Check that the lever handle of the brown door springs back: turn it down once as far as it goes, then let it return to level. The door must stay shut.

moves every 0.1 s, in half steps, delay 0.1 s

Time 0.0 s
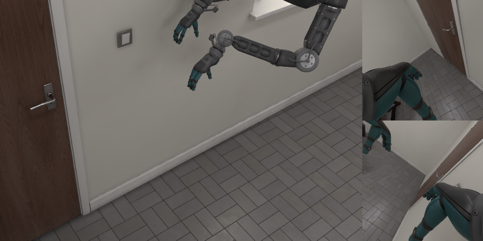C542 R524778712500600500422500437096t515488623i521606624m504606625r487607622e592747803 L538785633500600500579500562096t515512623i521394624m504394625r487393622e647747631

hold
Re510506490
Re526512477
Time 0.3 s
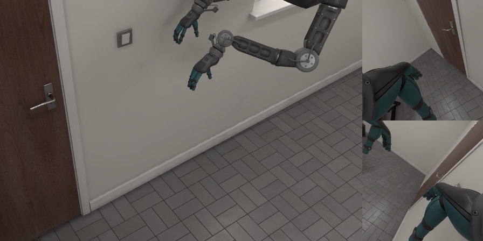C542 R524778712500600500422500437096t515488623i521606624m504606625r487607622e592747803 L538785633500600500579500562096t515512623i521394624m504394625r487393622e647747631

Re539516466
Re534514469
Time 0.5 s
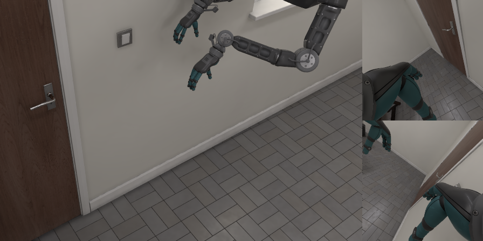C542 R524778712500600500422500437096t515488623i521606624m504606625r487607622e594748801 L538785633500600500579500562096t515512623i521394624m504394625r487393622e647747631

hold
hold
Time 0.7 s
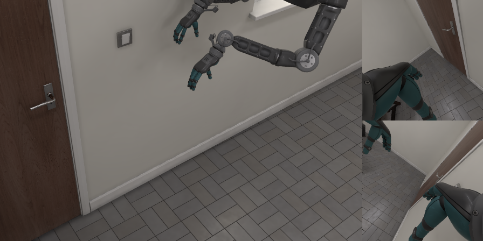C542 R524778712500600500422500437096t515488623i521606624m504606625r487607622e598749797 L538785633500600500579500562096t515512623i521394624m504394625r487393622e647747631

hold
hold
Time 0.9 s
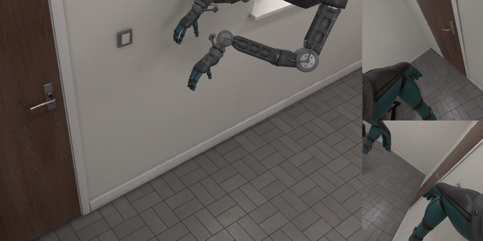C542 R524778712500600500422500437096t515488623i521606624m504606625r487607622e599750797 L538785633500600500579500562096t515512623i521394624m504394625r487393622e647747631

B501500501
B507500507
B517500516
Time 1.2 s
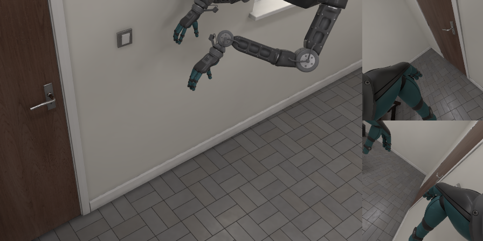C542 R524778712500600500422500437096t515488623i521606624m504606625r487607622e599750797 L538785633500600500578500562096t515512623i521394624m504394625r487393622e647747630

B528500525
B537499534
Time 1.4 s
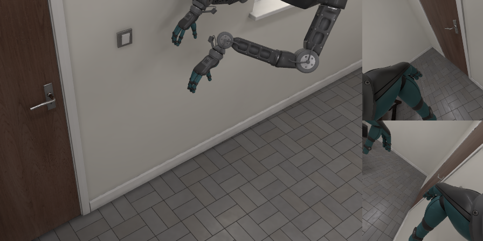C542 R521778706500600500424500435096t515488623i521606624m504606625r487607622e595750794 L538785628500600500577500564096t515512623i521394624m504394625r487393622e647747629

B545498542
B553496549
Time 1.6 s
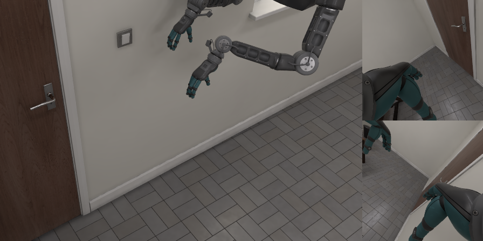C542 R515778695499600500428500431096t515488623i521606624m504606625r487607622e585750787 L536785617500600500573500568096t515512623i521394624m504394625r487393622e645747625

B560494554
B564491559
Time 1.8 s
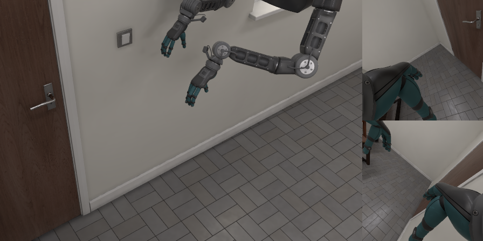C542 R507778679500600500433500426096t515488623i521606624m504606625r487607622e571750777 L534785603500600500568500574096t515512623i521394624m504394625r487393622e642747619

B566488562
B567485563
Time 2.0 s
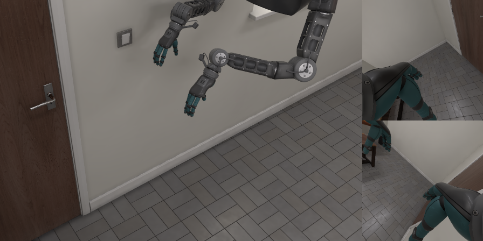C542 R499778660499600500440500420096t515488623i521606624m504606625r487607622e555750764 L532785587500600500561500579096t515512623i521394624m504394625r487393622e639747613

B567482562
B564479560
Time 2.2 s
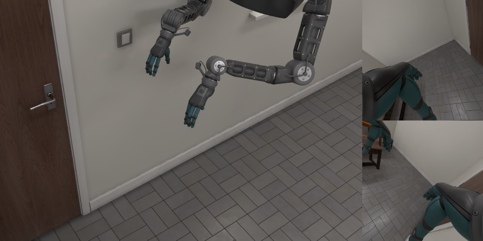C542 R491778641499600500448500415096t515488623i521606624m504606625r487607622e537750749 L531785571500600500553500585096t515512623i521394624m504394625r487393622e636747607

B559477558
B552477553
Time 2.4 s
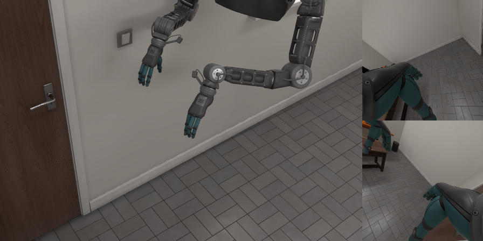C542 R484778623499600500455500411096t515488623i521606624m504606625r487607622e521750734 L530785557500600500546500589096t515512623i521394624m504394625r487393622e631747601

B546478547
B538480540
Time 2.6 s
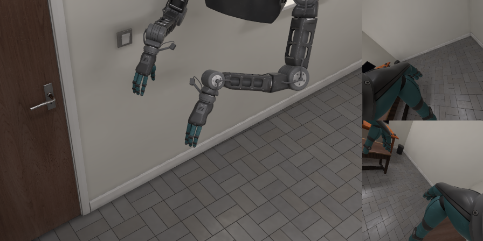C542 R479777608499600500462500407096t515488623i521606624m504606625r487607622e507750721 L530785546500600500539500592096t515512623i521394624m504394625r487393622e628747597

B529483532
B519488523
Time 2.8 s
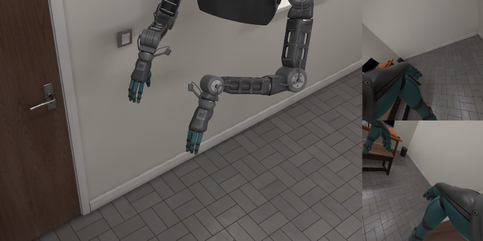C542 R476777597499600500468500405096t515488623i521606624m504606625r487607622e496750710 L530785538500600500533500594096t515512623i521394624m504394625r487393622e625747594

B508495514
hold
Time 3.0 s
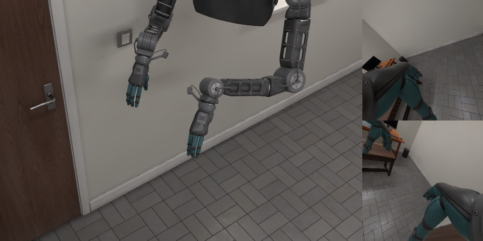C542 R474777591499600500471500404096t515488623i521606624m504606625r487607622e490750704 L531785534500600500530500595096t515512623i521394624m504394625r487393622e623747593

hold
hold
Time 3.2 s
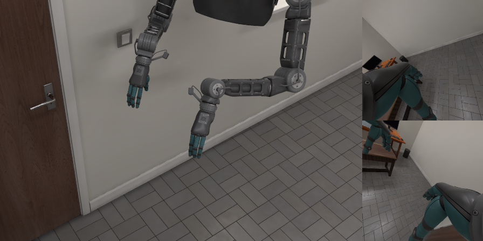C542 R476778591500600500471500404096t515488623i521606624m504606625r487607622e489750703 L532785534500600500530500595096t515512623i521394624m504394625r487393622e623747593

hold
hold
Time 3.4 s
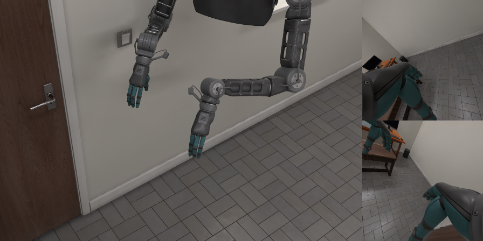C542 R475778591500600500471500404096t515488623i521606624m504606625r487607622e490750703 L532785534500600500530500595096t515512623i521394624m504394625r487393622e623747593

R500502500 L500502500
R500512500e500512500 L500512500e500512500
R500530500e500530500 L500530500e500530500
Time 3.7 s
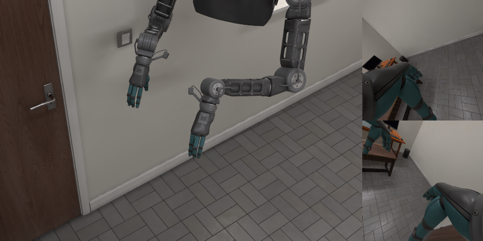C542 R475778591500600500471500404096t515488623i521606624m504606625r487607622e490750703 L532785534500600500530500595096t515512623i521394624m504394625r487393622e623747593

R500546500e500542500 L500546500e500542500
R500552500e502544502 L500552500e500544502
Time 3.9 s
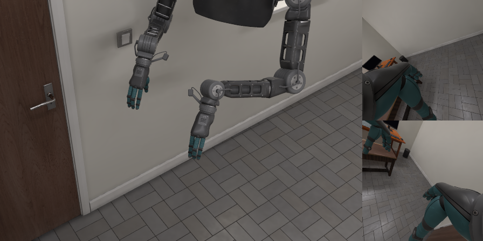C542 R475781591500600500471500404096t515488623i521606624m504606625r487607622e490752703 L532788534500600500530500595096t515512623i521394624m504394625r487393622e623750593

R500550500e502542502 L500550500e500544502
R500544500e500542500 L500544502e500544502
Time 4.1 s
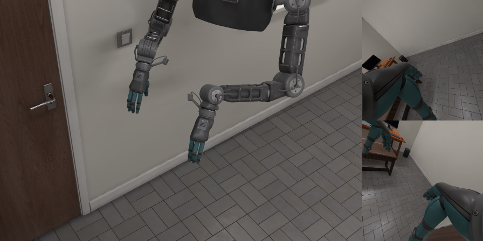C542 R475786591500600500471500404096t515488623i521606624m504606625r487607622e490757703 L532794534500600500530500595096t515512623i521394624m504394625r487393622e623755593

R500534500e498542500 L500534500e500542498
R500520500e498536498 L500520500e501532496
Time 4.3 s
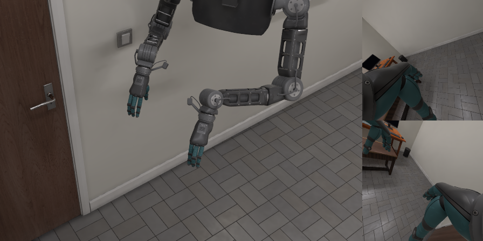C542 R475791591500600500471500404096t515488623i521606624m504606625r487607622e490762704 L532799534500600500530500595096t515512623i521394624m504394625r487393622e623759594

hold
hold
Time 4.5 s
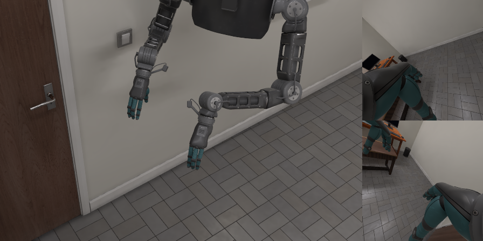C542 R475794591500600500471500404096t515488623i521606624m504606625r487607622e490766703 L532802534500600500530500595096t515512623i521394624m504394625r487393622e623763593

hold
hold
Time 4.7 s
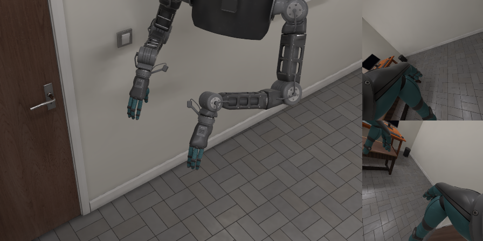C542 R475794591500600500471500404096t515488623i521606624m504606625r487607622e490766703 L532801534500600500530500595096t515512623i521394624m504394625r487393622e623763593

hold
Rt507504501i500503499m500501500
Rt537527501i501509496m500509499r500504499
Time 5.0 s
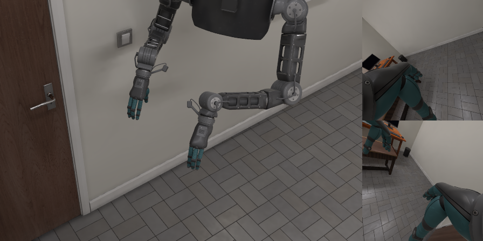C542 R475794591500600500471500404096t515488623i521606624m504606625r487607622e490766703 L532802534500600500530500595096t515512623i521394624m504394625r487393622e623763593

Rt558557487i503525486m500522495r499513495
Rt551582467i505530479m500539482r496528485
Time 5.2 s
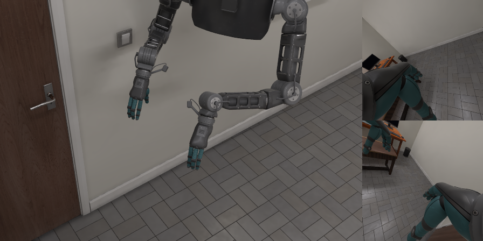C542 R475794591500600500471500404096t526494625i521609623m504609625r487607621e490766703 L532802534500600500530500595096t515512623i521394624m504394625r487393622e623763593

Rt511588453i505530475m500536479r495531480
Rt486563463i503516485
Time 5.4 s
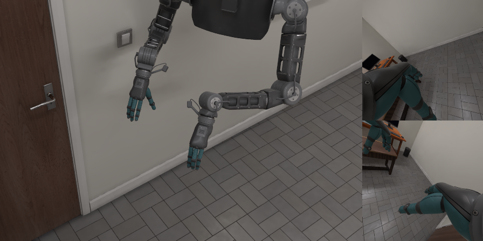C542 R475794591500600500471500404074t574539613i524627613m504629620r486621616e490766703 L532802534500600500530500595096t515512623i521394624m504394625r487393622e623763593

Ri501508491m501509491r498512489
Rt486512493
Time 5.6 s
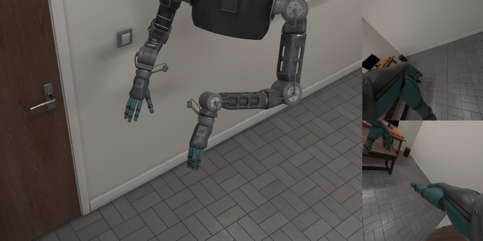C542 R475794591500600500471500404039t570591582i526640602m504650605r483640603e490766703 L532802534500600500530500595096t515512623i521394624m504394625r487393622e623763593

Rt492505498i500503496
R486504507499506504500
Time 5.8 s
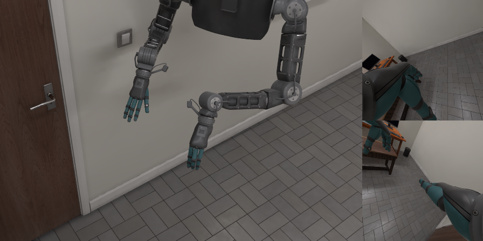C542 R475794591500600500471500404030t560601576i526640601m504653602r482644598e490766703 L532802534500600500530500595096t515512623i521394624m504394625r487393622e623763593

R463510516500514510500
R441514525501524515500
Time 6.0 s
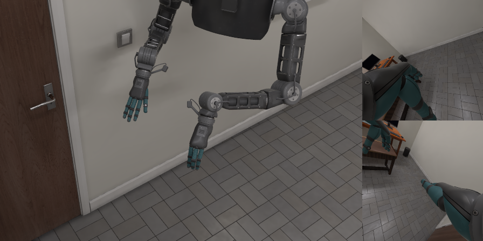C542 R474794592499600500469499405028t556604575i526641600m505653602r482645598e490766704 L532802534500600500530500595096t515512623i521394624m504394625r487393622e623763593

R427518531500530518500t501500500
R421522531499532522500
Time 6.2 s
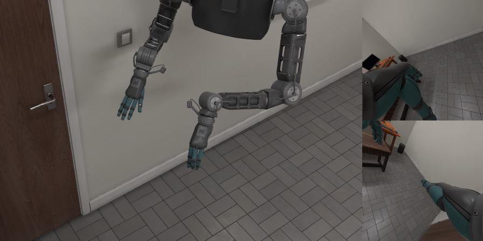C542 R468795594494600500462498408028t556604574i526641600m505653602r482645598e492765706 L532802534500600500530500595096t515512623i521394624m504394625r487393622e623763593

R417526532499532522500t499500500
R415526530499532522500t497501500e509498506
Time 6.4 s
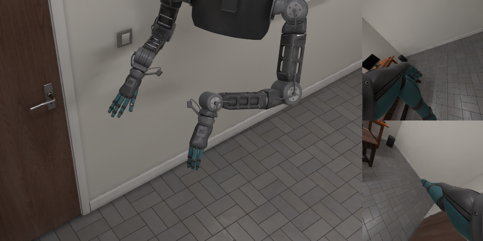C542 R459798598486599501451494413029t557603574i526641600m505653602r482645598e495765707 L532802534500600500530500595096t515512623i521394624m504394625r487393622e623763593

R413526529501532523500e489496504
R414528527501532523500t496501500e493502494
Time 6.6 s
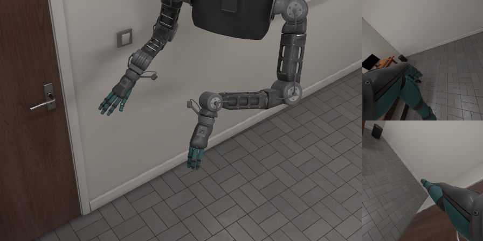C542 R450800601479598502442490419028t556604574i526641600m505653602r482645598e496765708 L532802534500600500530500595096t515512623i521394624m504394625r487393622e623763593

R412530527499532522500t501500500e506508483
R410532527499532522500e499510479
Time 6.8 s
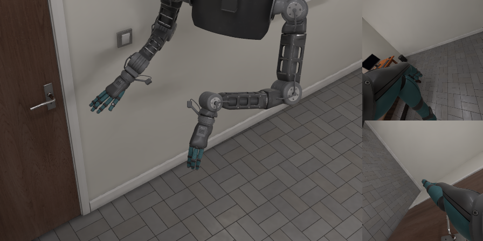C542 R440803604472596506434485427027t553605574i526641600m505653602r482645598e495765707 L532802534500600500530500595096t515512623i521394624m504394625r487393622e623763593

R408532526499532522500e478508479
R406532526499532522500e478510470
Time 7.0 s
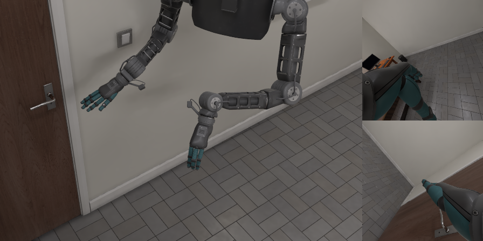C542 R431807607465593509427479435028t555604574i526641600m505653602r482645598e495766705 L532802534500600500530500595096t515512623i521394624m504394625r487393622e623763593

R404534525499532520500e489514460
R404536523499532520500e491518449
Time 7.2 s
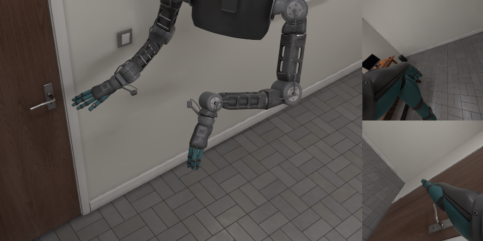C542 R420810610459590513421473445028t556604574i526641600m505653602r482645598e493767703 L532802534500600500530500595096t515512623i521394624m504394625r487393622e623763593

R402538525499532522500e486518444
R402540527499532522500e479514440
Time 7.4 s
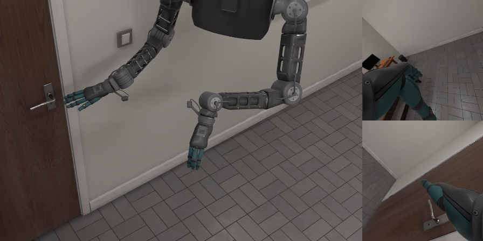C542 R410814613455587518417467455028t556604574i526641600m505653602r482645598e492769698 L532802534500600500530500595096t515512623i521394624m504394625r487393622e623763593

R402542527501532521500e470510436
R404544527501530521500e461506429
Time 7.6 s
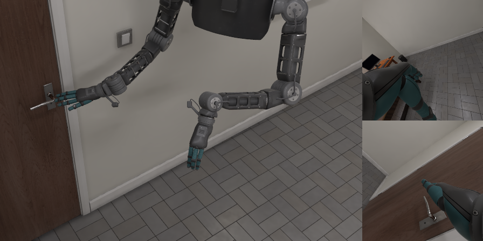C542 R399818616451584524415460465028t556604574i526641600m505653602r482645598e490770691 L532802534500600500530500595096t515512623i521394624m504394625r487393622e623763593

R404548527499530520500e451500425
R414550527498528518500
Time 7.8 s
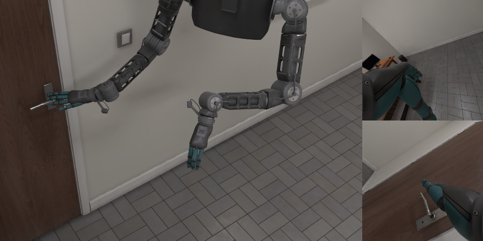C542 R388822619448580530415454475028t556604574i526641600m505653602r482645598e486771684 L532802534500600500530500595096t515512623i521394624m504394625r487393622e623763593

R429546525498524516500
R448540521499518512500
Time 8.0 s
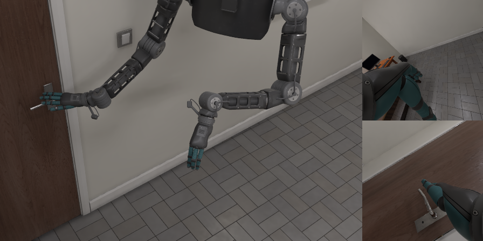C542 R379827622446576535416448484028t556604574i526641600m505653602r482645598e480770676 L532802534500600500530500595096t515512623i521394624m504394625r487393622e623763593

R468532515500514508500
R483518511501508504500
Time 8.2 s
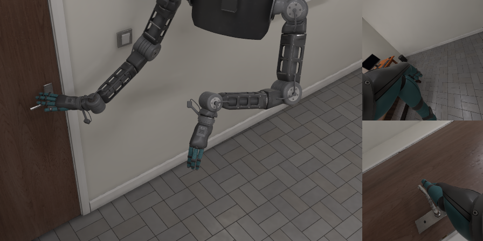C542 R373832624445574539418444490028t556604574i526641600m505653602r482645598e475769669 L532802534500600500530500595096t515512623i521394624m504394625r487393622e623763593

R493508505
hold
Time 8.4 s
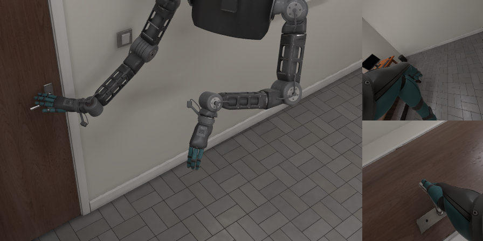C542 R371834626445573541419442493028t556604574i526641600m505653602r482645598e473768666 L532802534500600500530500595096t515512623i521394624m504394625r487393622e623763593

hold
hold
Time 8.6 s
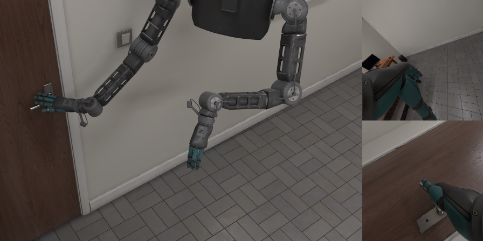C542 R370834626445572541419442493028t556604574i526641600m505653602r482645598e473768665 L532802534500600500530500595096t515512623i521394624m504394625r487393622e623763593

R502500500
R502502500
R500512500500500498500
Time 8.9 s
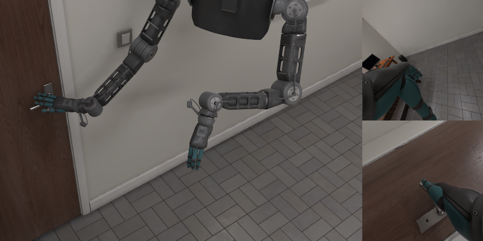C542 R370834626445572541419442493028t556604574i526641600m505653602r482645598e473768665 L532802534500600500530500595096t515512623i521394624m504394625r487393622e623763593

R500524500503500497500
R503528503506500493500i501502497
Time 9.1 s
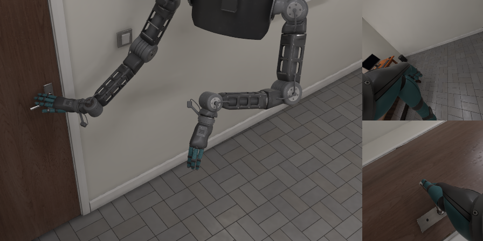C542 R370835626445573541419442493028t556604574i526641600m505653602r482645598e473768665 L532802534500600500530500595096t515512623i521394624m504394625r487393622e623763593

R509528506511500486500
R512524511515500479500i502501498
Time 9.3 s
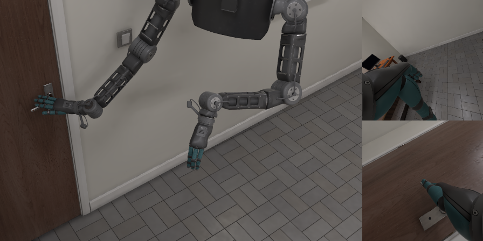C542 R371838626446573543418444492029t556604574i526643598m505653602r482645598e472767663 L532802534500600500530500595096t515512623i521394624m504394625r487393622e623763593

R513522513520500474500i501501497
R516520518523500472500i501501497
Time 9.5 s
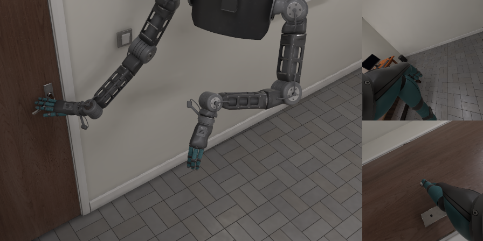C542 R372840627451574546414450489029t556604574i526643598m505653602r482645598e472767662 L532802534500600500530500595096t515512623i521394624m504394625r487393622e623763593

R518516519521502472500i501501497
R518514521521502472500i501500498
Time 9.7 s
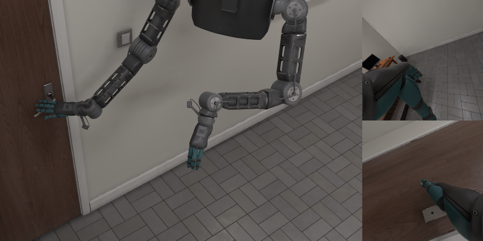C542 R374842628458574552410460485030t556604574i527644597m505653602r482645598e472767662 L532802534500600500530500595096t515512623i521394624m504394625r487393622e623763593

R518512521520502474500i501497501
R518510521518502477500
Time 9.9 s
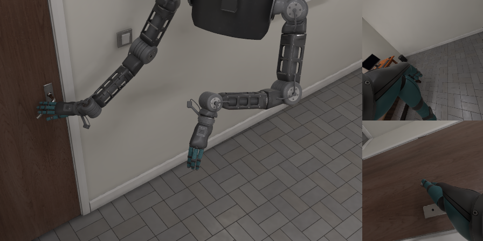C542 R376843630465574558406470482030t556604574i527645595m505653602r482645597e473767662 L532802534500600500530500595096t515512623i521394624m504394625r487393622e623763593

R520510521515502479500i500498499m500499501r501499501
R522514521513502480500i500497501m500499502
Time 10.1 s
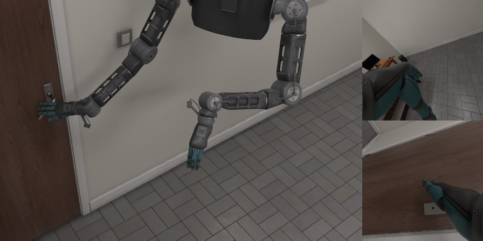C542 R377843631470572562405478480031t556604574i527645594m505654601r482646596e473767662 L532801534500600500530500595096t515512623i521394624m504394625r487393622e623763593

R522516521510502482500i500497503m500499502r501498502
Ri500495507m501496505
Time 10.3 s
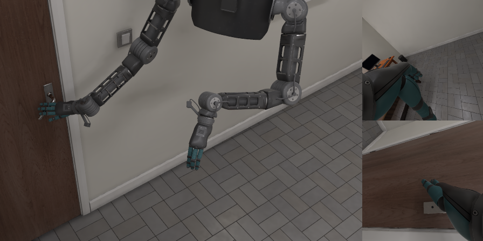C542 R378842632474571565404484479033t556604574i527648589m503656598r482646596e473767662 L532801534500600500530500595096t515512623i521394624m504394625r487393622e623763593

R517520516504504491500i501494509m502494508
R517520516504504493500i501493510m503493509r502498502
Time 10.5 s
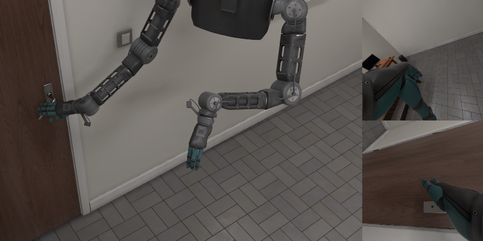C542 R378842633475571566403486479035t556604574i526649587m502658595r482646596e474768662 L531801534500600500530500595096t515512623i521394624m504394625r487393622e623763593

Ri501492511m503493510
R515520516501504494500i501490513m504492511r502498502
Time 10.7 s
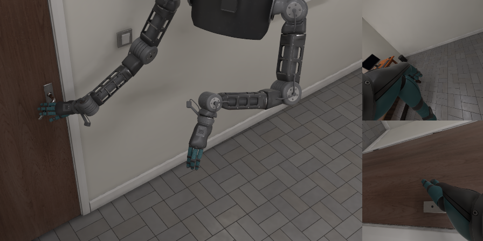C542 R378842632476570567403486479035t555604574i526649588m502658596r482645597e473768662 L531801534500600500530500595096t515512623i521394624m504394625r487393622e623763593

R509520512498504500500m504493509r501498502
R502520509492504506500i502490512m504491511r500499501
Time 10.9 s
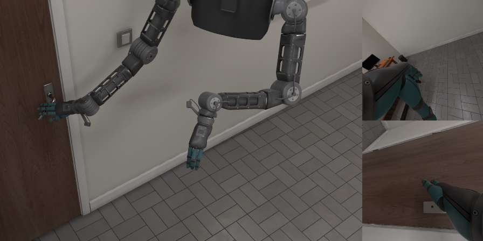C542 R378842632475571566403486479035t555604574i526648590m502659595r483644598e474768662 L531801534500600500530500595096t515512623i521394624m504394625r487393622e623763593

R497516505487504513500m504491511r499501499
R491512502482504516500m504491510
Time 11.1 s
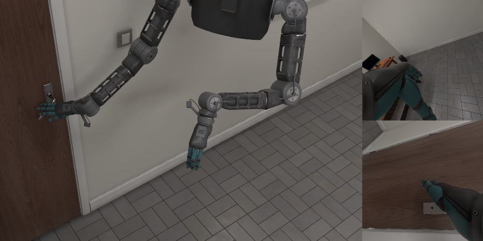C542 R377842631472572564404481479032t555604574i527645594m503657598r483643599e473767662 L532801534500600500530500595096t515512623i521394624m504394625r487393622e623763593

R488506499481502520500i500495506m502492509
R484498496479502522500i499497504m500494506
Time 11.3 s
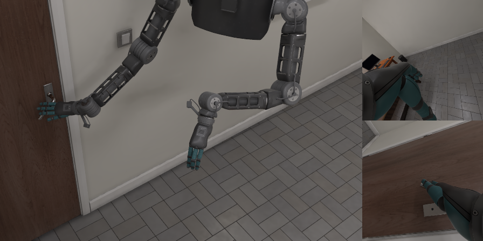C542 R376843630467573559406472481028t555604574i529641599m507653603r483644598e473767662 L532802534500600500530500595096t515512623i521394624m504394625r487393622e623763593

R483492494479502522500i498502498m499496503
R485490494481502522500i498504495m498497501
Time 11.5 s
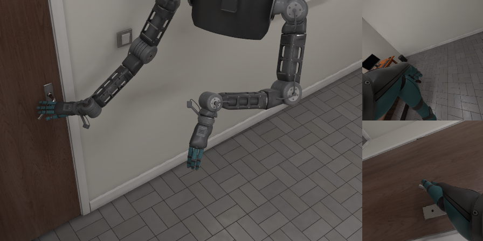C542 R374842629460574554409463484025t555604574i528638602m508649608r483644598e472767662 L532802534500600500530500595096t515512623i521394624m504394625r487393622e623763593

R486490497483502521500i499505495m498499500
R490492498483502519500m497500498
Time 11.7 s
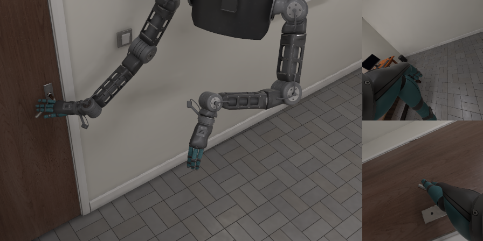C542 R372841628454574549412454487024t555604574i527640600m507647610r483644598e472767662 L532801534500600500530500595096t515512623i521394624m504394625r487393622e623763593

R492492498486502515500m498502496
R497492497489500512500m498503494
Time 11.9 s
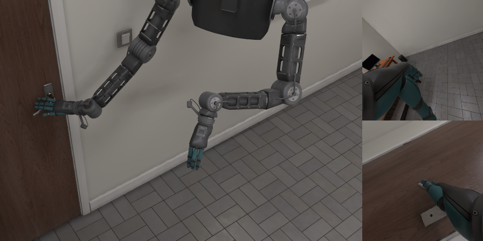C542 R370840627449574545415448490026t555604574i527644597m506646611r483644598e471767662 L532801534500600500530500595096t515512623i521394624m504394625r487393622e623763593

R496488499m498505492
R498484500497500503500i500499501m499504493
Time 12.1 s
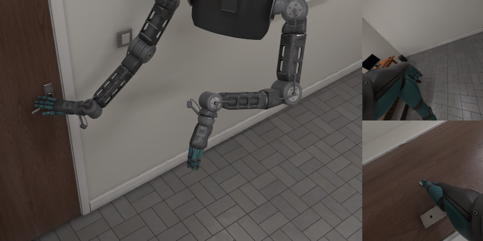C542 R370839627446573542418444492027t555604574i527644597m504648609r483644598e471767663 L532802534500600500530500595096t515512623i521394624m504394625r487393622e623763593

R500476498i500499501m500505495
R506470493m501503498
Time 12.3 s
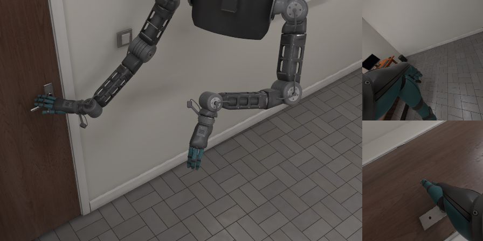C542 R369837627445573541419442493028t555604574i527644596m503650604r483644598e472767664 L532802534500600500530500595096t515512623i521394624m504394625r487393622e623763593

R520466484i500500499
R536462476
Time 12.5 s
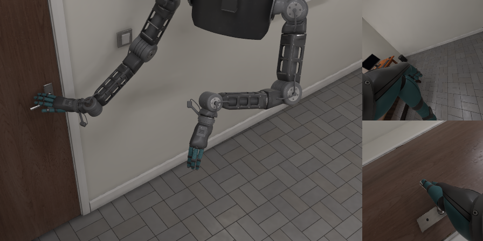C542 R370834626445573541419442493029t555604574i527643597m504653601r483644598e473768666 L532802534500600500530500595096t515512623i521394624m504394625r487393622e623763593

R560460471500500502500
R577458468
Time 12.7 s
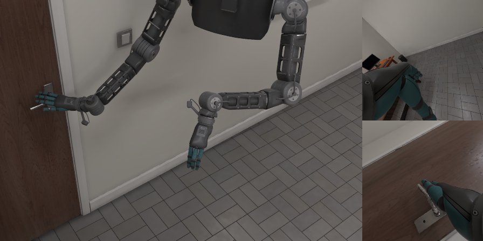C542 R374830624445573541419442493029t555604574i527643597m504653602r483644598e476769668 L532802534500600500530500595096t515512623i521394624m504394625r487393622e623763593

R587460469e545514527
R589464469e530508529
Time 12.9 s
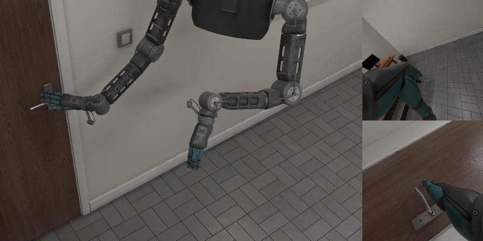C542 R382825621445573541419442493029t555604574i527643596m504653602r483644598e482771671 L532802534500600500530500595096t515512623i521394624m504394625r487393622e623763593

R591468472e516502528
R591472472e518502521
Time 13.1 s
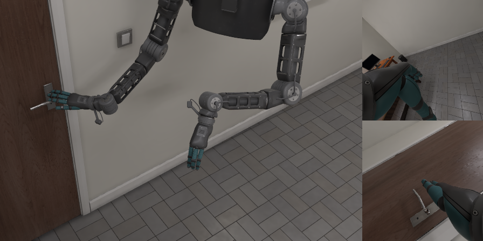C542 R391821618444573541419442493029t555604574i527643596m504653602r483644598e485772674 L532802534500600500530500595096t515512623i521394624m504394625r487393622e623763593

R582478476e509500516
R566484480e504500509
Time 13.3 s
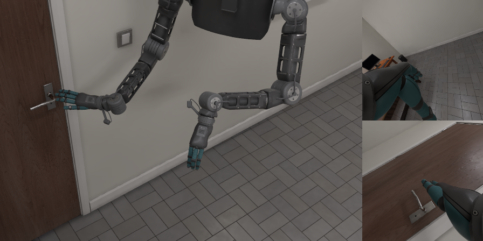C542 R401818615444573541419442493029t555604574i527643596m504653602r483644598e487772677 L532801534500600500530500595096t515512623i521394624m504394625r487393622e623763593

R535490492
hold
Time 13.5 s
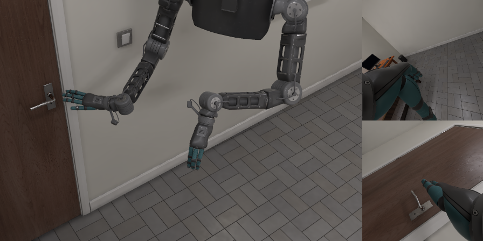C542 R408816613444573541419442493029t555604574i527643596m504653602r483644598e488772678 L532802534500600500530500595096t515512623i521394624m504394625r487393622e623763593

hold
hold
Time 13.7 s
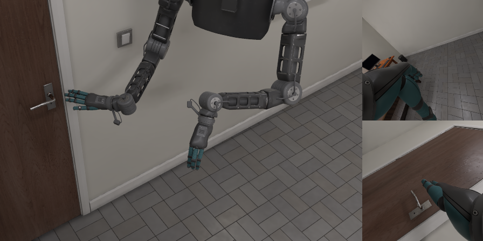C542 R410816612445573541419442493029t555604574i527643596m504653602r483644598e488772679 L532802534500600500530500595096t515512623i521394624m504394625r487393622e623763593

hold
hold
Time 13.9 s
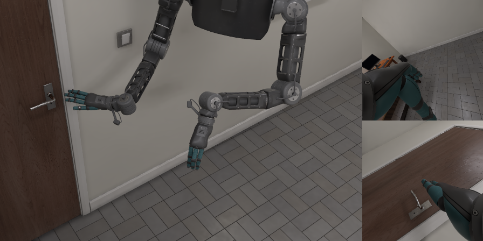C542 R410816612445573541419442493029t555604574i527643596m504653602r483644598e488772679 L532802534500600500530500595096t515512623i521394624m504394625r487393622e623763593

hold
hold
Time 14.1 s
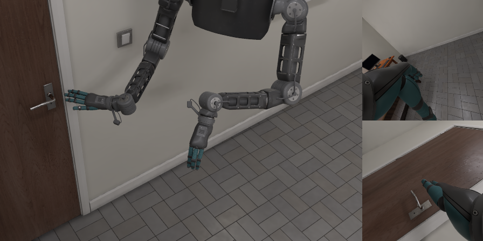C542 R410816612445573541419442493029t555604574i527643596m504653602r483644598e488772678 L532802534500600500530500595096t515512623i521394624m504394625r487393622e623763593

hold
hold
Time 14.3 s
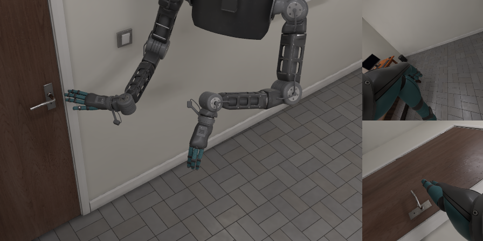C542 R410816612445573541419442493029t555604574i527643596m504653602r483644598e488772678 L532802534500600500530500595096t515512623i521394624m504394625r487393622e623763593

hold
hold
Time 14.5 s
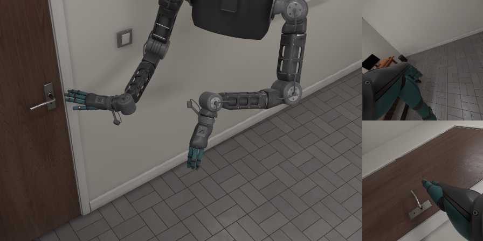C542 R410816612445573541419442493029t555604574i527643596m504653602r483644598e488772678 L532802534500600500530500595096t515512623i521394624m504394625r487393622e623763593

done
